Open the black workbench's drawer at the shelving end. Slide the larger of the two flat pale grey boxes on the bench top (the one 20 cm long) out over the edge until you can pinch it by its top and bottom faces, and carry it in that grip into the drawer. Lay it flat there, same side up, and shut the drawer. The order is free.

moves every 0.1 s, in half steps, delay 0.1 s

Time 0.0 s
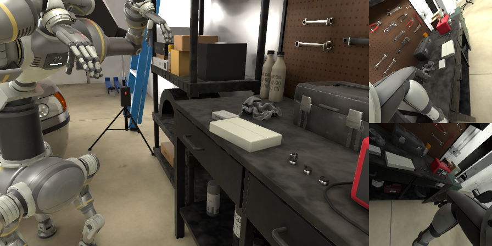C518 R436526423500600500589500455081t513490603i518589604m503590605r489590602l476588586e380516370 L472511548500600500411500545080t513510603i518411604m503410605r489410602l476412586e435521615

hold
R505504503502504500500t500503501i500497501m500496500r500496500l500497501e504496501
R512512510506512499500t500507501i500493501m500493500r500493500l500495503e510488503
R523526523512526498500t500510501i500490501m500490500r500490500l500493504e525482508
R535542535518540499500t500511500i500490500m500490500r500490500e547482516
R543554546522550499500t500510500i500490500m500489500r500490500l501494503e562480524
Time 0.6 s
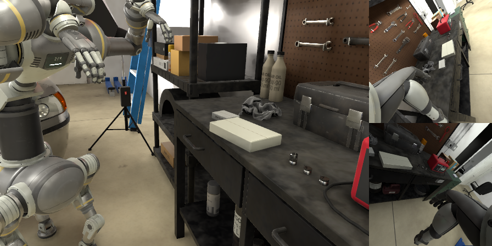C518 R440530427501600507582503443069t513498605i518580606m503581605r490581602l476582589e382514371 L472511548500600500411500545080t513510603i518411604m503410605r489410602l476412586e435521615

R549562550524556499500t500510500i500490500m500489500r500490500l501493502e567476529
R552564553526560496500t500511500i500490500m500489500r500489500l500490502e570474535
R552566555528564496500t500512500i500489500m500489500r500489500l500490500e572476540
R555570559530566498500t500507500i500493500m500493500l499493499e573480546
R557570559530566498500t501510498i500494499m500497499r500494500l500493498e572488550
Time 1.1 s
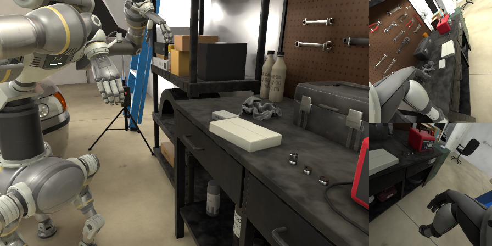C518 R454547441512596527541520411036t513515605i518563606m503564605r490564602l478566593e400508379 L472511548500600500411500545080t513510603i518411604m503410605r489410602l476412586e435521615

R555566557530566496500t500499500i500498500m500499500r500499500l500505499e566514549
R550564553528562496500t499500500i500498500m500497500r500498500l500503500e559542548
R550566555528562498500t500503500i500498500m500499500l500499500e555556549
R553568559528564498500t502520495i500489498m500495499l500494500
R555570561528566496500t500500501i500499500m500499500r500499500l500499500
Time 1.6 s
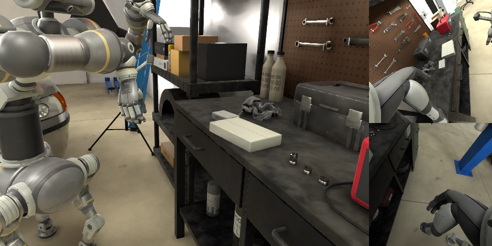C518 R469565457534586538487544411026t513520604i518558605m503560605r490560602l477565592e418514393 L472511548500600500411500545080t513510603i518411604m503410605r489410602l476412586e435521615

R555570561530566496500t500503500i500499500m500498500l500498500
R553568563530566496500t499491502i500505501m500501501l500498500
R553568563530566498500
R555568561528562498500
R557566557526558496500
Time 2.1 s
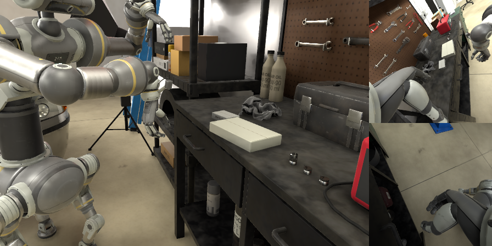C518 R485584474557576531443564449025t513521604i518558605m503559605r490559602l477561592e428532409 L472511548500600500411500545080t513510603i518411604m503410605r489410602l476412586e435521615

R560558550520546497500
R559550542514532498500t500501500i500499500m500499500
R557542530508518497500t500505500i500496500m500496500r500496500l500496500
R554538523504506497500t500506500i500495500m500494500r500495500l500495500
R547532516t500505500i500494500m500494500r500495500l500495500
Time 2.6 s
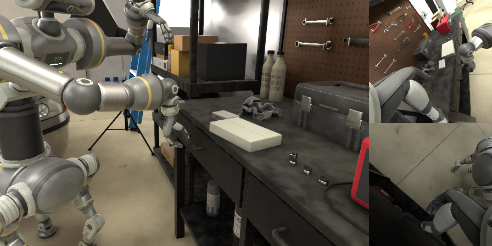C518 R501598485567571521433571478021t513522605i518556606m503557606r490557602l477559592e433543427 L472511548500600500411500545080t513510603i518411604m503410605r489410602l476412586e435521615

R532526512t500505500i500494500m500494500r500495500l500495500
R519518505500500500500t500504500i500494500m500494500r500495500l500495500
R510510501t500499500i500494500m500494500r500495500l500495500
R504504501t500499500i500494500m500494500r500495500l500495500
Ri500494500m500494500r500495500l500495500
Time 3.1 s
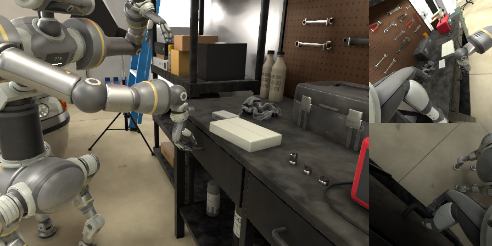C518 R507603487567571522433571478008t513526605i518547606m503547606r490549602l477551592e435545436 L472511548500600500411500545080t513510603i518411604m503410605r489410602l476412586e435521615

Rt501509498i500496498m500498499r500494500l500494500
Rt502522492i499490495m500496497r500493500l500493500
Rt504533484i498484491m501493495
Rt505537478i498481489m501491494r501492496l502496499
Ri498482490m500492495r502492496l503494498
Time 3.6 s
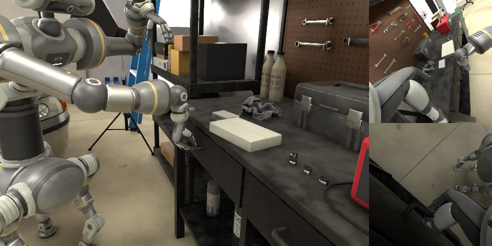C518 R508604487567571522433571478000t513531604i518542604m504542604r489543603l476546593e435545437 L472511548500600500411500545080t513510603i518411604m503410605r489410602l476412586e435521615

hold
Ri498483491m500494497
R493496497m502495497r501494497 L500504502496500499500
R491496495 L503510504492500497500
R483496492 L507528507479502497500
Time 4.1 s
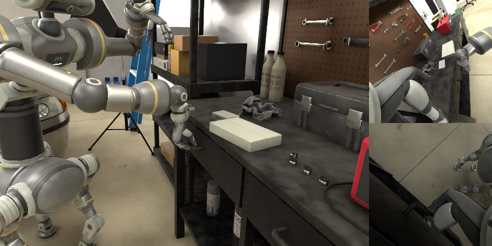C518 R508604487567571522433571477000t513531604i517542604m503541604r490542603l476546593e435545437 L472512548500600498411501545080t513510603i518411604m503410605r489410602l476412586e434522615

R470494490 L514548512465504493500
R449494483i498483490m501493496l501495498 L522564513452504489500
R428494476 L531574506444502488500
R407494469 L542580486441498486500
R390494463 L552578466441494486500
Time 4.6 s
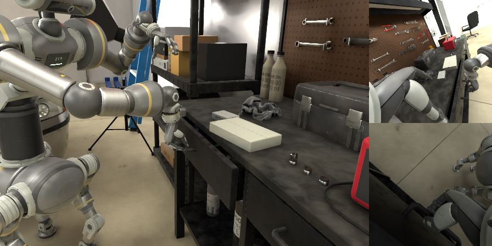C518 R498604484568570522433571477000t513530604i518541604m503541604r490542603l476545593e432546429 L479528549507591459413526541080t513510603i518411604m503410605r489410602l476412586e416546615

R381494460 L557568447450490489500
R377494461 L559554433460486492500
R382494462e449504422 L561542421469482496500
R384494464e450502430 L564534410476480499500e559520477
R384494466 L563526406484480502500e582524466
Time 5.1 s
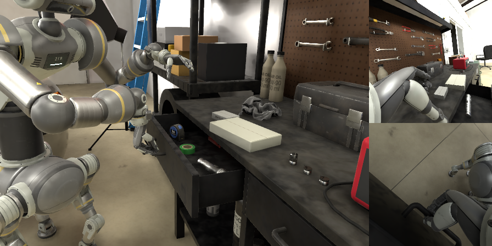C518 R471604475568570522433571477000t513531604i518541604m503541604r490542603l476545593e421549408 L496543531520568429412544517080t513510603i518411604m503410605r489410602l476412586e409563606

R382494464 L561520406489480506500e596532448
R378494463 L561514406495478509500e603536429
R376494463 L563512406498476512500
R378494465 L565510402502474516500
R382494468 L568512399505474521500
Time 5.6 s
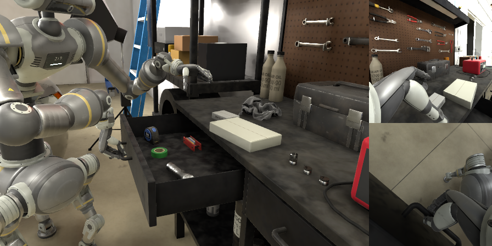C518 R444604466568570521434571477000t513530604i518541604m503541604r490542603l476545592e407551393 L514549506529565429407537496080t513510603i518411604m503410605r489410602l476412586e434572590

R399494472 L570512399507474523500
R416494480 L567512402512476527500
R439494486 L569514401514476530500
R459494494 L573516401517474536500
R473494498 L571516405520474540500
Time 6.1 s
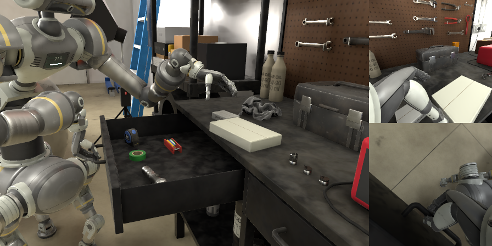C518 R426604460568570521433571477000t513531604i518541604m503540604r490542603l476545592e393552385 L533554479525578443404514477080t513510603i518411604m503410605r489410602l476412586e460572555

L567516416522476539500
L559516429521480537500
L550514442519482534500
L544514453514484530500
L537512460514488524500
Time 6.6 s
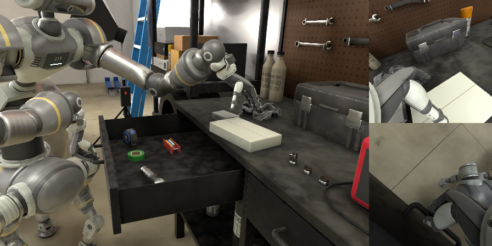C518 R425604460568570521433571477000t513530604i518541604m503540604r490542603l476545592e392552384 L549559459504593463410487458080t513510603i518411604m503410605r489410602l476412586e474552520

L526510470511490519500
L516506482506494513500
L505504495503496506500
L500500500
hold
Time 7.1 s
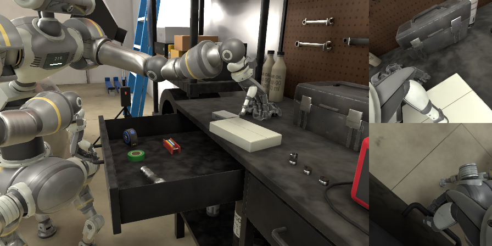C518 R425604460568570521433571477000t513530604i518541604m503540604r490542603l476545592e392552384 L554562454494595469415479451080t513510603i518411604m503410605r489410602l476412586e476535505

hold
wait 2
L496496503
L496494503
hold
hold
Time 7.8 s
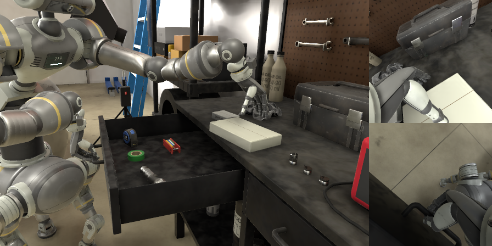C518 R425604460568570521433571477000t513530604i518541604m503540604r490542603l476545592e392552384 L554561454494595469415479451080t513510603i518411604m503410605r489410602l476412586e476535505

hold
L498506500
L498518498
L498532498
L495536497500502500500
L489534493
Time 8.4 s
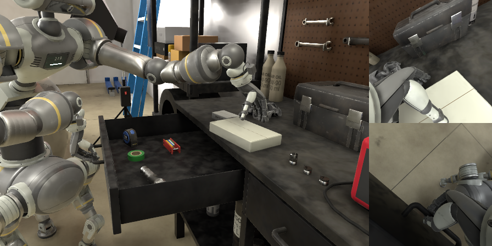C518 R425604460568570521433571477000t513530604i518541604m503540604r490542603l476545592e392552384 L554566454494595469415479451080t513510603i518411604m503410605r489410602l476412586e475537505

L480526489500504500500
L469512484500506500500
L463502479500510500500
L454498476500514500500
L450498475500516500500e492532513
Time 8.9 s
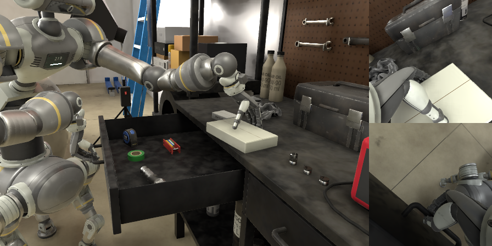C518 R425604460568570521433571477000t513530604i518541604m503540604r490542603l476545592e392552384 L547571449492595469412479457080t513510603i518410604m503410605r489410602l476412586e473544506

Re497494494 L457498480500516500500
L466494485500512500500
L476482489500508500500
L487470494500506500500t500499501i500502501m500502500r500502500l500501501
L493454497504508499500t500495501i500505501m500505500r500505500l500504502
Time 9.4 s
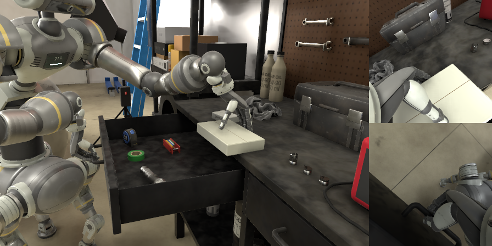C518 R425604460568570521433571477000t513530604i518541604m503540604r490542603l476545592e393552384 L538570445489595471408479467080t513510603i518411604m503410605r489410602l476412586e471550508

L493446497512516498500t500492501i500508501m500509500r500508500l500506503
L487454494522530499500t500490501i500510500m500510500r500510500l500507503
L482472490530542500500t500490500i500510500m500511500r500510500l500505503
L480484489538552499500t500495500i500505500m500505500r500505500l500506503
L476488487542558498500t500496500i500504500m500505500r500505500l500505502
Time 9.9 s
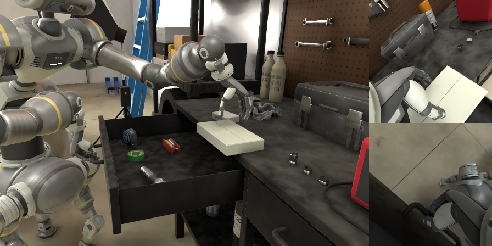C518 R425604460568570521433571477000t513530604i518541604m503540604r490542603l476545592e393552384 L535560444485599492402484488060t513497605i518424605m503424605r490423602l477420590e473542505

L474490486544560500500t500495500i500503500m500501500r500503500
L474492486545558502500t500486500i500508500m500504500
L474494488543556502500t500499500i500501500m500501500
L474496490541554502500i500498500
L474498488541556502500
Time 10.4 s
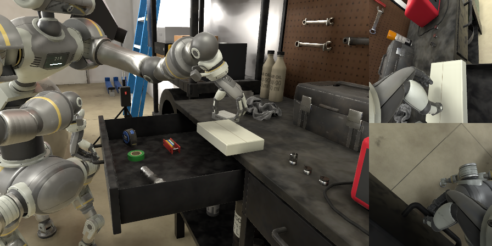C518 R425604460568570521433571477000t513530604i518541604m503540604r490542603l476545592e393552384 L529558442493592539408479534049t513490605i518430605m503427605r490427602l477425592e473535500

L472500488543556502500
L472504490543554504500
L472504490543552504500t500501500
L472506490545552506500
L470506490545554506500e499488490
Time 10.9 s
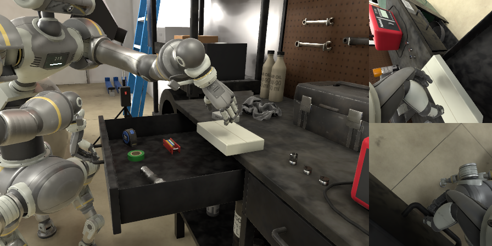C518 R425604460568570521433571477000t513530604i518541604m503540604r490542603l476545592e393552384 L523559440518570569435456562054t513494605i518427605m503427605r490427602l477425592e471533495

L470510490545552506500e501486496
L473512494544548508500e499490494
L471514492546548510500e497486494
L469514494548550509500e499486494
L471516496550550509500e497496494
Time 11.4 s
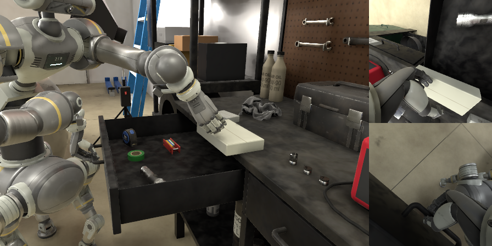C518 R425604460568570521433571477000t513530604i518541604m503540604r490542603l476545592e393552384 L517561438550540577469426559054t513494605i518427605m503427605r490427602l477425592e470530493

L471518496550550509500e495504495
L471518496548548509500
L473516498546544510500
L475520497548542509500
L477526497548540509500
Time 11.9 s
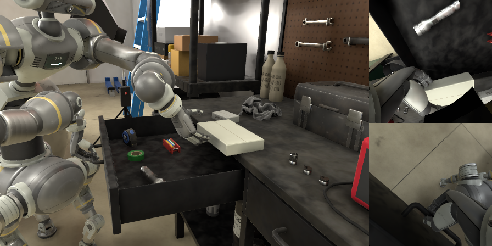C518 R425604460568570521433571477000t513530604i518541604m503540604r490542603l476545592e393552384 L511566437579514559497404527054t513494605i518427605m503427605r490427602l477425592e469530491

L486534502535532507500
L499540506523520505500
L507536507512510502500
L507528505
L505516503
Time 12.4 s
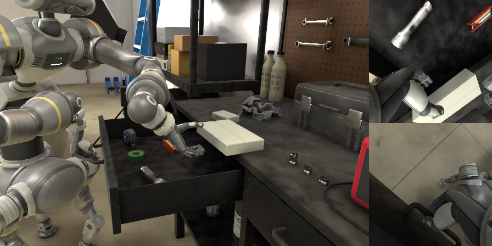C518 R425604460568570521433571477000t513530604i518541604m503540604r490542603l476545592e393552384 L510575437590505543505400502054t513494605i518427605m503427605r490427602l477425592e468534491

hold
hold
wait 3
L498496498
hold
hold
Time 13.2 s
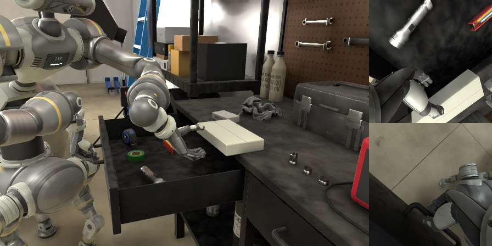C518 R425604460568570521433571477000t513530604i518541604m503540604r490542603l476545592e393552384 L511577437590505544505400502054t513494605i518427605m503427605r490427602l477425592e468535491

hold
L507498503
L515498506
L530496512
L541494516t500499500i500502500m500502500r500502500l500502500
L543496518t500496500i500505500m500505500r500505500l500505500
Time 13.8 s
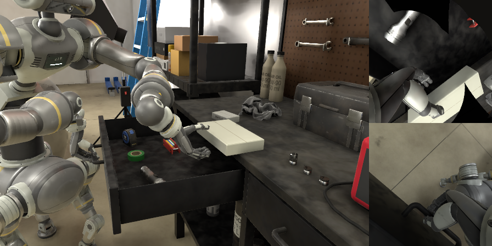C518 R425604460568570521433571477000t513530604i518541604m503540604r490542603l476545592e393552384 L516576439590505544505400502054t513494605i518427605m503427605r490427602l477425592e468535492

L536498515i500505500m500505500r500505500l500505500
L524498511t500496500i500505500m500505500r500505500l500505500
L511496507t500496500i500505500m500505500r500505500l500505500
Lt500496500i500505500m500505500r500505500l500505500
Lt500496500i500505500m500505500r500505500l500505500
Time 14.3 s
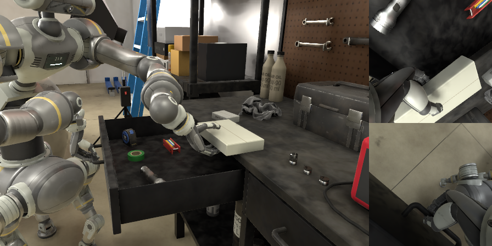C518 R425604460568570521433571477000t513530604i518541604m503540604r490542603l476545592e393552384 L523576441590505544505400502041t513489605i518435605m504435605r490434602l477434592e470534494

L498498500t500496500i500505500m500505500r500505500l500505500
Lt500496500i500505500m500505500r500505500l500505500
Lt500495500i500505500m500505500r500505500l500505500
Lt500495500i500505500m500505500r500505500l500505500
Lt500494499i500503499m500501499r500501500
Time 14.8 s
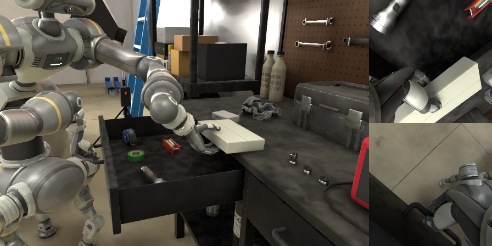C518 R425604460568570521433571477000t513530604i518541604m503540604r490542603l476545592e393552384 L523576442590505544505400502030t513484605i518441606m504441606r490441602l477441592e470534494

Lt501482495i500507497m500503498r500502499
L498494500t502471490i500512496m500506497r500504499
L498492500502500502500t503470490i499514496m500507498
L498484500505500503500t502471490i499516496m500509498
L498478500507500503500r501505499
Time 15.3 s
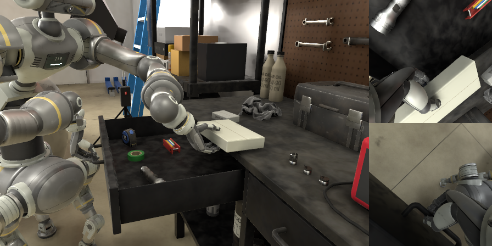C518 R425604460568570521433571477000t513530604i518541604m503540604r490542603l476545592e393552384 L523575442590505544506400501027t514481604i517441605m503442605r489442602l477443592e470534494

L498478500507502503500i500517495l501502500
L498482500506502501500t500472490m501509497
L498488500
hold
hold
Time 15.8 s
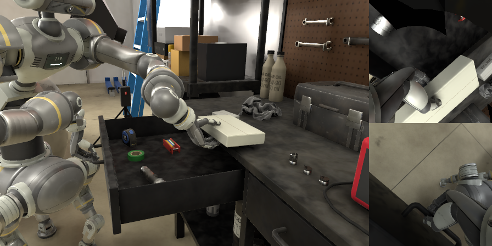C518 R425604460568570521433571477000t513530604i518541604m503540604r490542603l476545592e393552384 L523572442590505543508400496026t515481604i518442605m504442605r490443602l477444592e470532493

L488496498
L477496495
L458496492500500500500
L442496492e500496498
L421496497t499472490m500508497
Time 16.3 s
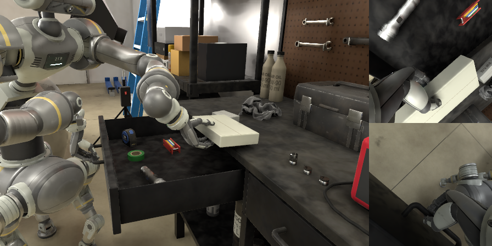C518 R425604460568570521433571477000t513530604i518541604m503540604r490542603l476545592e393552384 L517571440590505543508400496026t515481604i518442605m504442605r490443602l477444592e470532493

L408498507500498502500
L407508513499498504500e506508511
L418518520497500505500e510494511
L443538528495500509500e513490518
L467558537494498515500e516496526
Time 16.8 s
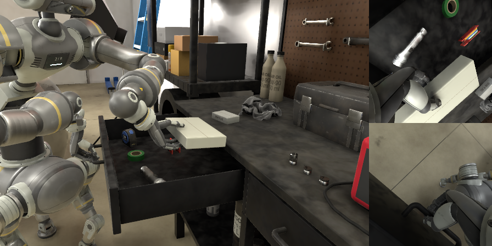C518 R425604460568570521433571477000t513531604i518541604m503540604r490542603l476545592e393552384 L495574443590509542511401498026t514481604i518442605m503442605r490443602l477444592e471532495

L489566538492498517500t498472490l501502499e517510534
L505562536492500515500
L529548532492500513500
L547536530494500513500l500501500
L560528526495500511500
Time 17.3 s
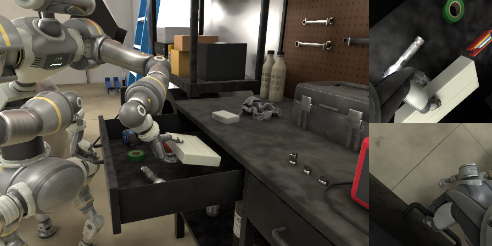C518 R425604460568570521433571477000t513531604i518541604m503540604r490542603l476545592e393552384 L497591452587525542525403505026t514481604i518442605m503442605r490443602l477444591e476535505

L560528522495500509500
L547532516497500507500
L527536508499500504500t498478493i500512497m500506498r500503499
L511534505t499492498i500504499m500502499r500501500l500501500
L502528502498500500500t500501500i500499500m500499500r500499500l500499500
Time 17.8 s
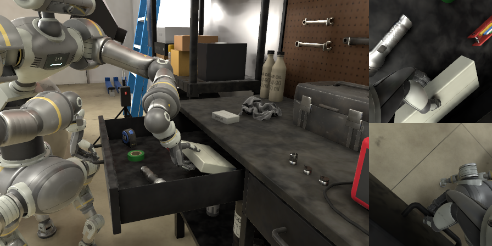C518 R425604460568570521433571477000t513530604i518541604m503540604r490542603l476545592e393552384 L509600457585532541532405507027t514481604i518442605m503442605r490443602l477444592e477539511

L500518500496500503500
L500508500495500505500i500499500m500499500r500499500l500498500
L500502502493498509500t500500499i500499500m500499500r500499500
L502498502492498511500t500502500i500497500m500497500r500497500l500497500
L503496504490498512500t500506500i500494500m500494500r500492500l501493500
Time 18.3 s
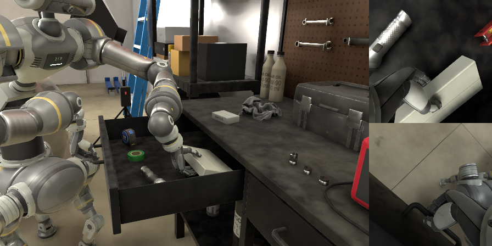C518 R425604460568570521433571477000t513530604i518541604m503540604r490542603l476545592e393552384 L509605457583538541537408512032t514484604i518439605m503440605r490440603l477441592e477541512

L503496504490500512500t499508500i500491500m500491500r500491500l499488500
L502496502492500511500t499508500i500490500m500490500r500490500l499484499
L502496502491498509500t499509500i500490500m500490500r500490500l500484497
L502496502491498509500t500506500i500494500l502489496
L502496502492498511500t500503500l502497499
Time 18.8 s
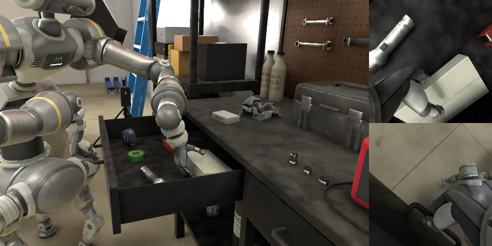C518 R425604460568570521433571477000t513530604i518541604m503540604r490542603l476545592e393552384 L510605457578550538546413520057t513495604i518425606m503426605r490426603l476419590e478541516

L498496498493498509500l500503501
L489498495493500507500l499504502
L477498491497500505500
L470496488l500502501
L467488484
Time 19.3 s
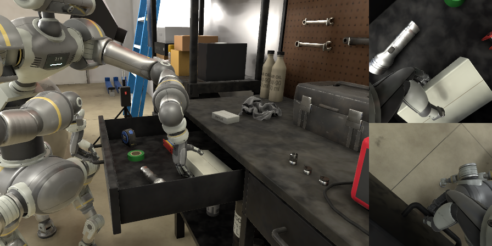C518 R425604460568570521433571477000t513531604i518541604m503540604r490542603l476545592e393552384 L507605456574557536551418525060t513497604i518424605m503424605r490424603l477422590e479541518

L467476484
L470456486
L474436490
L479416493
L481404493
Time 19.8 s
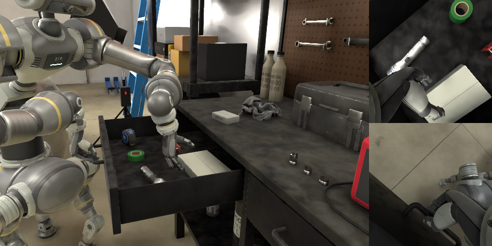C518 R425604460568570521433571477000t513531604i518541604m503540604r490542603l476545592e393552384 L500594453574557536551418524060t513497604i518424605m503424605r490424603l477423591e479539516

L483396494
L483394494
L483398496e507444495
L485408496500500500500e507428495
L490428497e503438495
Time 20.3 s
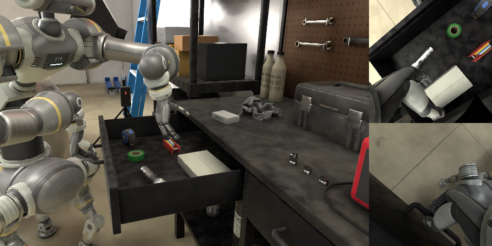C518 R425604460568570521433571477000t513531604i518541604m503540604r490542603l476545592e393552384 L496567451574557535552418525060t513497604i518424605m503424605r490424603l477423591e481526516

L492452497e502456498
L494476499e500476498
hold
hold
hold
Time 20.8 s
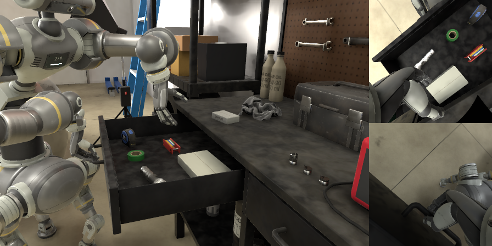C518 R425604460568570521433571477000t513531604i518541604m503540604r490542603l476545592e393552384 L495559451574557535552418525060t513497604i518424605m503424605r490424603l477423591e482516515

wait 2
R490492503t502520492i499491496m501497498r500497499l501498499 L503490510
R501492506t500499500i500499500m500499500r500499500l500499500 L511480523
R522494513i499500500m500501500r500501500l500501500 L524466541e510460543
R549494519i499500499 L536456557e510450559
R583494529t500498500i499499499m500501500r500501499l499500500 L544450568e508462568
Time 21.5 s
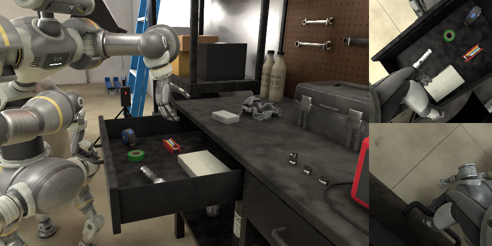C518 R426604461567571521432570477000t514530604i519544605m503541604r490543603l477549593e394552385 L497555455574557535551418525060t513497604i518424605m503424605r490424603l477423591e483512520

R608492535t500496501i499496498m500502500l500498499 L542452571e506476568
R623492539t499487502i499499498m500506500r500504499l501498498 L547460576e504482572
R622492537t499482503i499504499m500512501r500510499l501499498 L550470582e501488577
R616492536t498478503i499506499m500511501r500510499l500504498 L548478584e497494577
R614494534t499474505i499506500r500508500 L548482582e494496574
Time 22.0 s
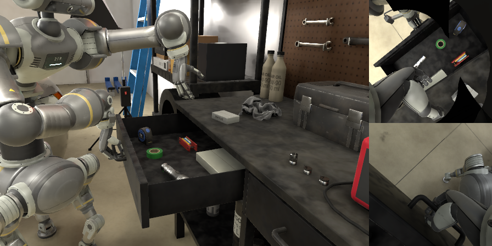C518 R449604468567571522432570477000t514537600i518550605m503548604r489549602l476556592e409551395 L509543475574557535552418525060t513497604i518424605m503424605r490424603l477423591e485505539

R616494536t499470505r500503500l501501499 L551488586e492500572
R620496535t499465506i500501501 L553490587e488500572
R618494536t499462505 L551488588e485498567
R614494534t499460504m500501500l500499500 L548486582
R614494534t500459503l500499501 L548486580
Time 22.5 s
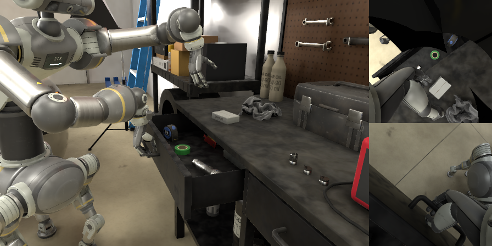C518 R476604477566572521432570478008t513535600i517556605m503555605r489556602l477559591e423549410 L522539498574557535552418525060t513497604i518424605m503424605r490424603l477423591e482505559

R616494536t500460502 L547488578
R606492533t501461501 L535492560
R589492528 L521496535
R566494521t501468499 L510498515
R551494515t501471499 L505500505
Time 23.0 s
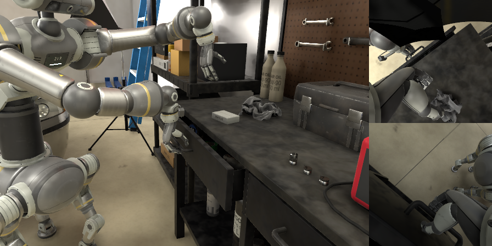C518 R500604485567572521432570478023t513520604i518555605m503556605r489556602l477558592e433546430 L532536515574557535552418525060t513497604i518424605m503424605r490424603l477423591e478506570

R538494511t501473499
R529494508t501475499
R521496507t501476499
Rt500476499
Rt500476500
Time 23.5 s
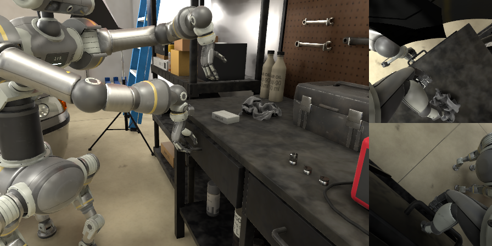C518 R507603487567571521432570478022t514521604i518555605m503556605r489556602l477558592e435544437 L532536516574557536551418525060t513497604i518424605m503424605r490424603l477423591e478506570

Rt500477500
Rt500478500
Rt500479500
L502502502
Rt500480501 L504504501
Rt500481501
Rt500482501
Rt500482501
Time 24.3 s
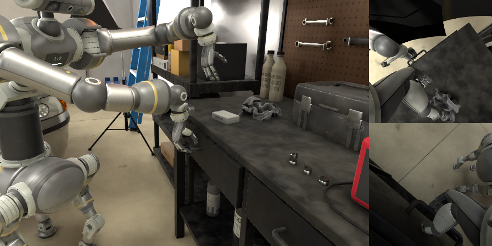C518 R507603487567571521432570478021t513522602i518555605m503556605r489556602l477558592e435544437 L533536516574557536551418525060t513497604i518424605m503424605r490424603l477423591e478506570

Rt500483502
Rt500484502
hold
L502502500
Rt499483502
R510498503
R517498504
R519498505
R521500507t499480502
R523500507t499493503
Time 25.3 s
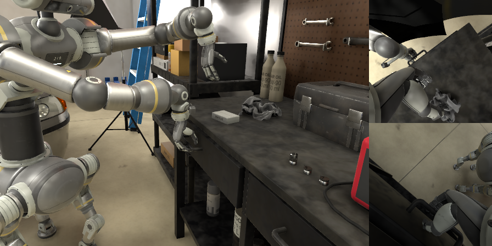C518 R508603487567571521432570478018t513525602i518555605m503556605r489556602l477558592e435544438 L533536515574557536551418525060t513497604i518424605m503424605r490424603l477423591e478506570

R523500507t500500501i500496499m500499500
R521502507t501511497i500490497m500496499l500499500
R519502507t502517493i500486495m500493497
R517500506t501509497i499489497m500494498r500492500
R515496506t499485506i500505502m500504502r500494500
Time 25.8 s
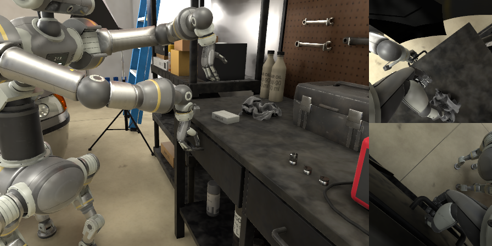C518 R512603488567571521433571478000t514538599i518550604m503552604r489556602l477559592e436543443 L533537515574557536552418525060t513497604i518424605m503424605r490424603l477423591e478506570

R515494506i500507502r500501500
R517494508t498479506i500506501
R498502500500500500500t498475506i500503500
Rt498471507i500501500l500496499
R500500500t498470506i500499500
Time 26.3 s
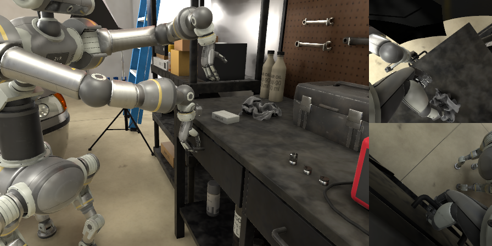C518 R513604488567571521433570478005t514539600i518557606m503555606r489555602l477559592e436543444 L533536516574557535551418525060t513497604i518424605m503424605r490424603l477423591e478506570

Rt499471505i500498500l500500499
Rt499470504l500501500
Rt499468503
Rt499464502i500502500m500502500r500503500l500503501
R507496503t499459501i500504500m500504500r500505500l500505501
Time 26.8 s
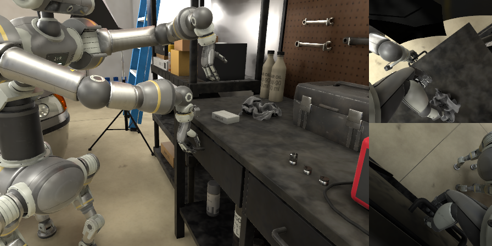C518 R512604488567572521432570478010t513533602i518555605m503556606r489556602l477557591e436544443 L533536516574557536551418525060t513497604i518424605m503424605r490424603l477423591e478506570

R502494502t499457500
R500494502l500502500
R496486501
R486476498t499465498
R471462492t499470498
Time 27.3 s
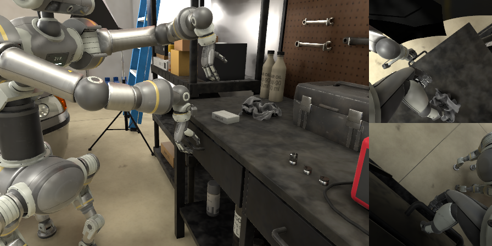C518 R509603487567572521432570478029t514518605i518559605m503559606r489560602l477562592e435544439 L533536515574557536551418525060t513497604i518424605m503424605r490424603l477423591e478506570

R451450485t499477498
R428450478t499490498
R411460470t499515501
R407474471t500523501
R415484474t500521501
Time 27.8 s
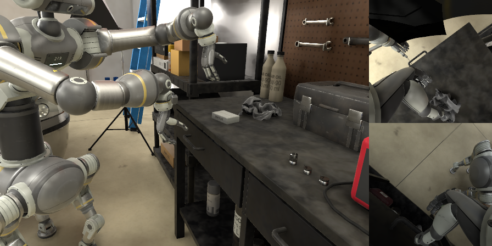C518 R491592481567571521433571478045t512502605i518559605m503559606r489560602l477562592e431542421 L533537516574557536552418525060t513497604i518424605m503424605r490424603l477423591e478506570

R439492480t500512500
R470496490
hold
hold
hold
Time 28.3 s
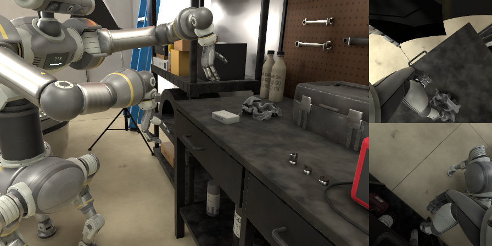C518 R481590478567571521433570478029t513518605i518559605m503559606r489560602l477562592e426542411 L533537516574557536552418525060t513497604i518424605m503424605r490424603l477423591e478506570

hold
hold
hold
hold
hold
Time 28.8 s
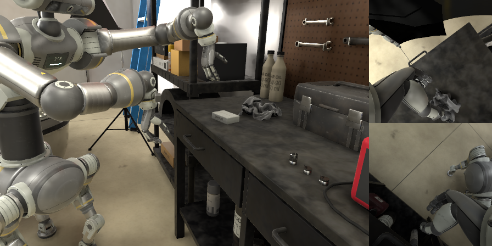C518 R481590478567571521432570478028t513518605i518559605m503559606r489560602l477562592e426542411 L533536515574557536552418525060t513497604i518424605m503424605r490424603l477423591e478506570

hold
hold
hold
hold
hold
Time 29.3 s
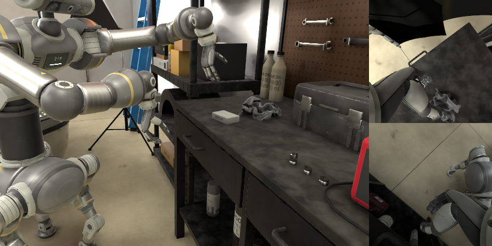C518 R481590478567571521432570478028t513518605i518559605m503559606r489560602l477562592e426542411 L533536515574557536552418525060t513497604i518424605m503424605r490424603l477423591e478506570

done
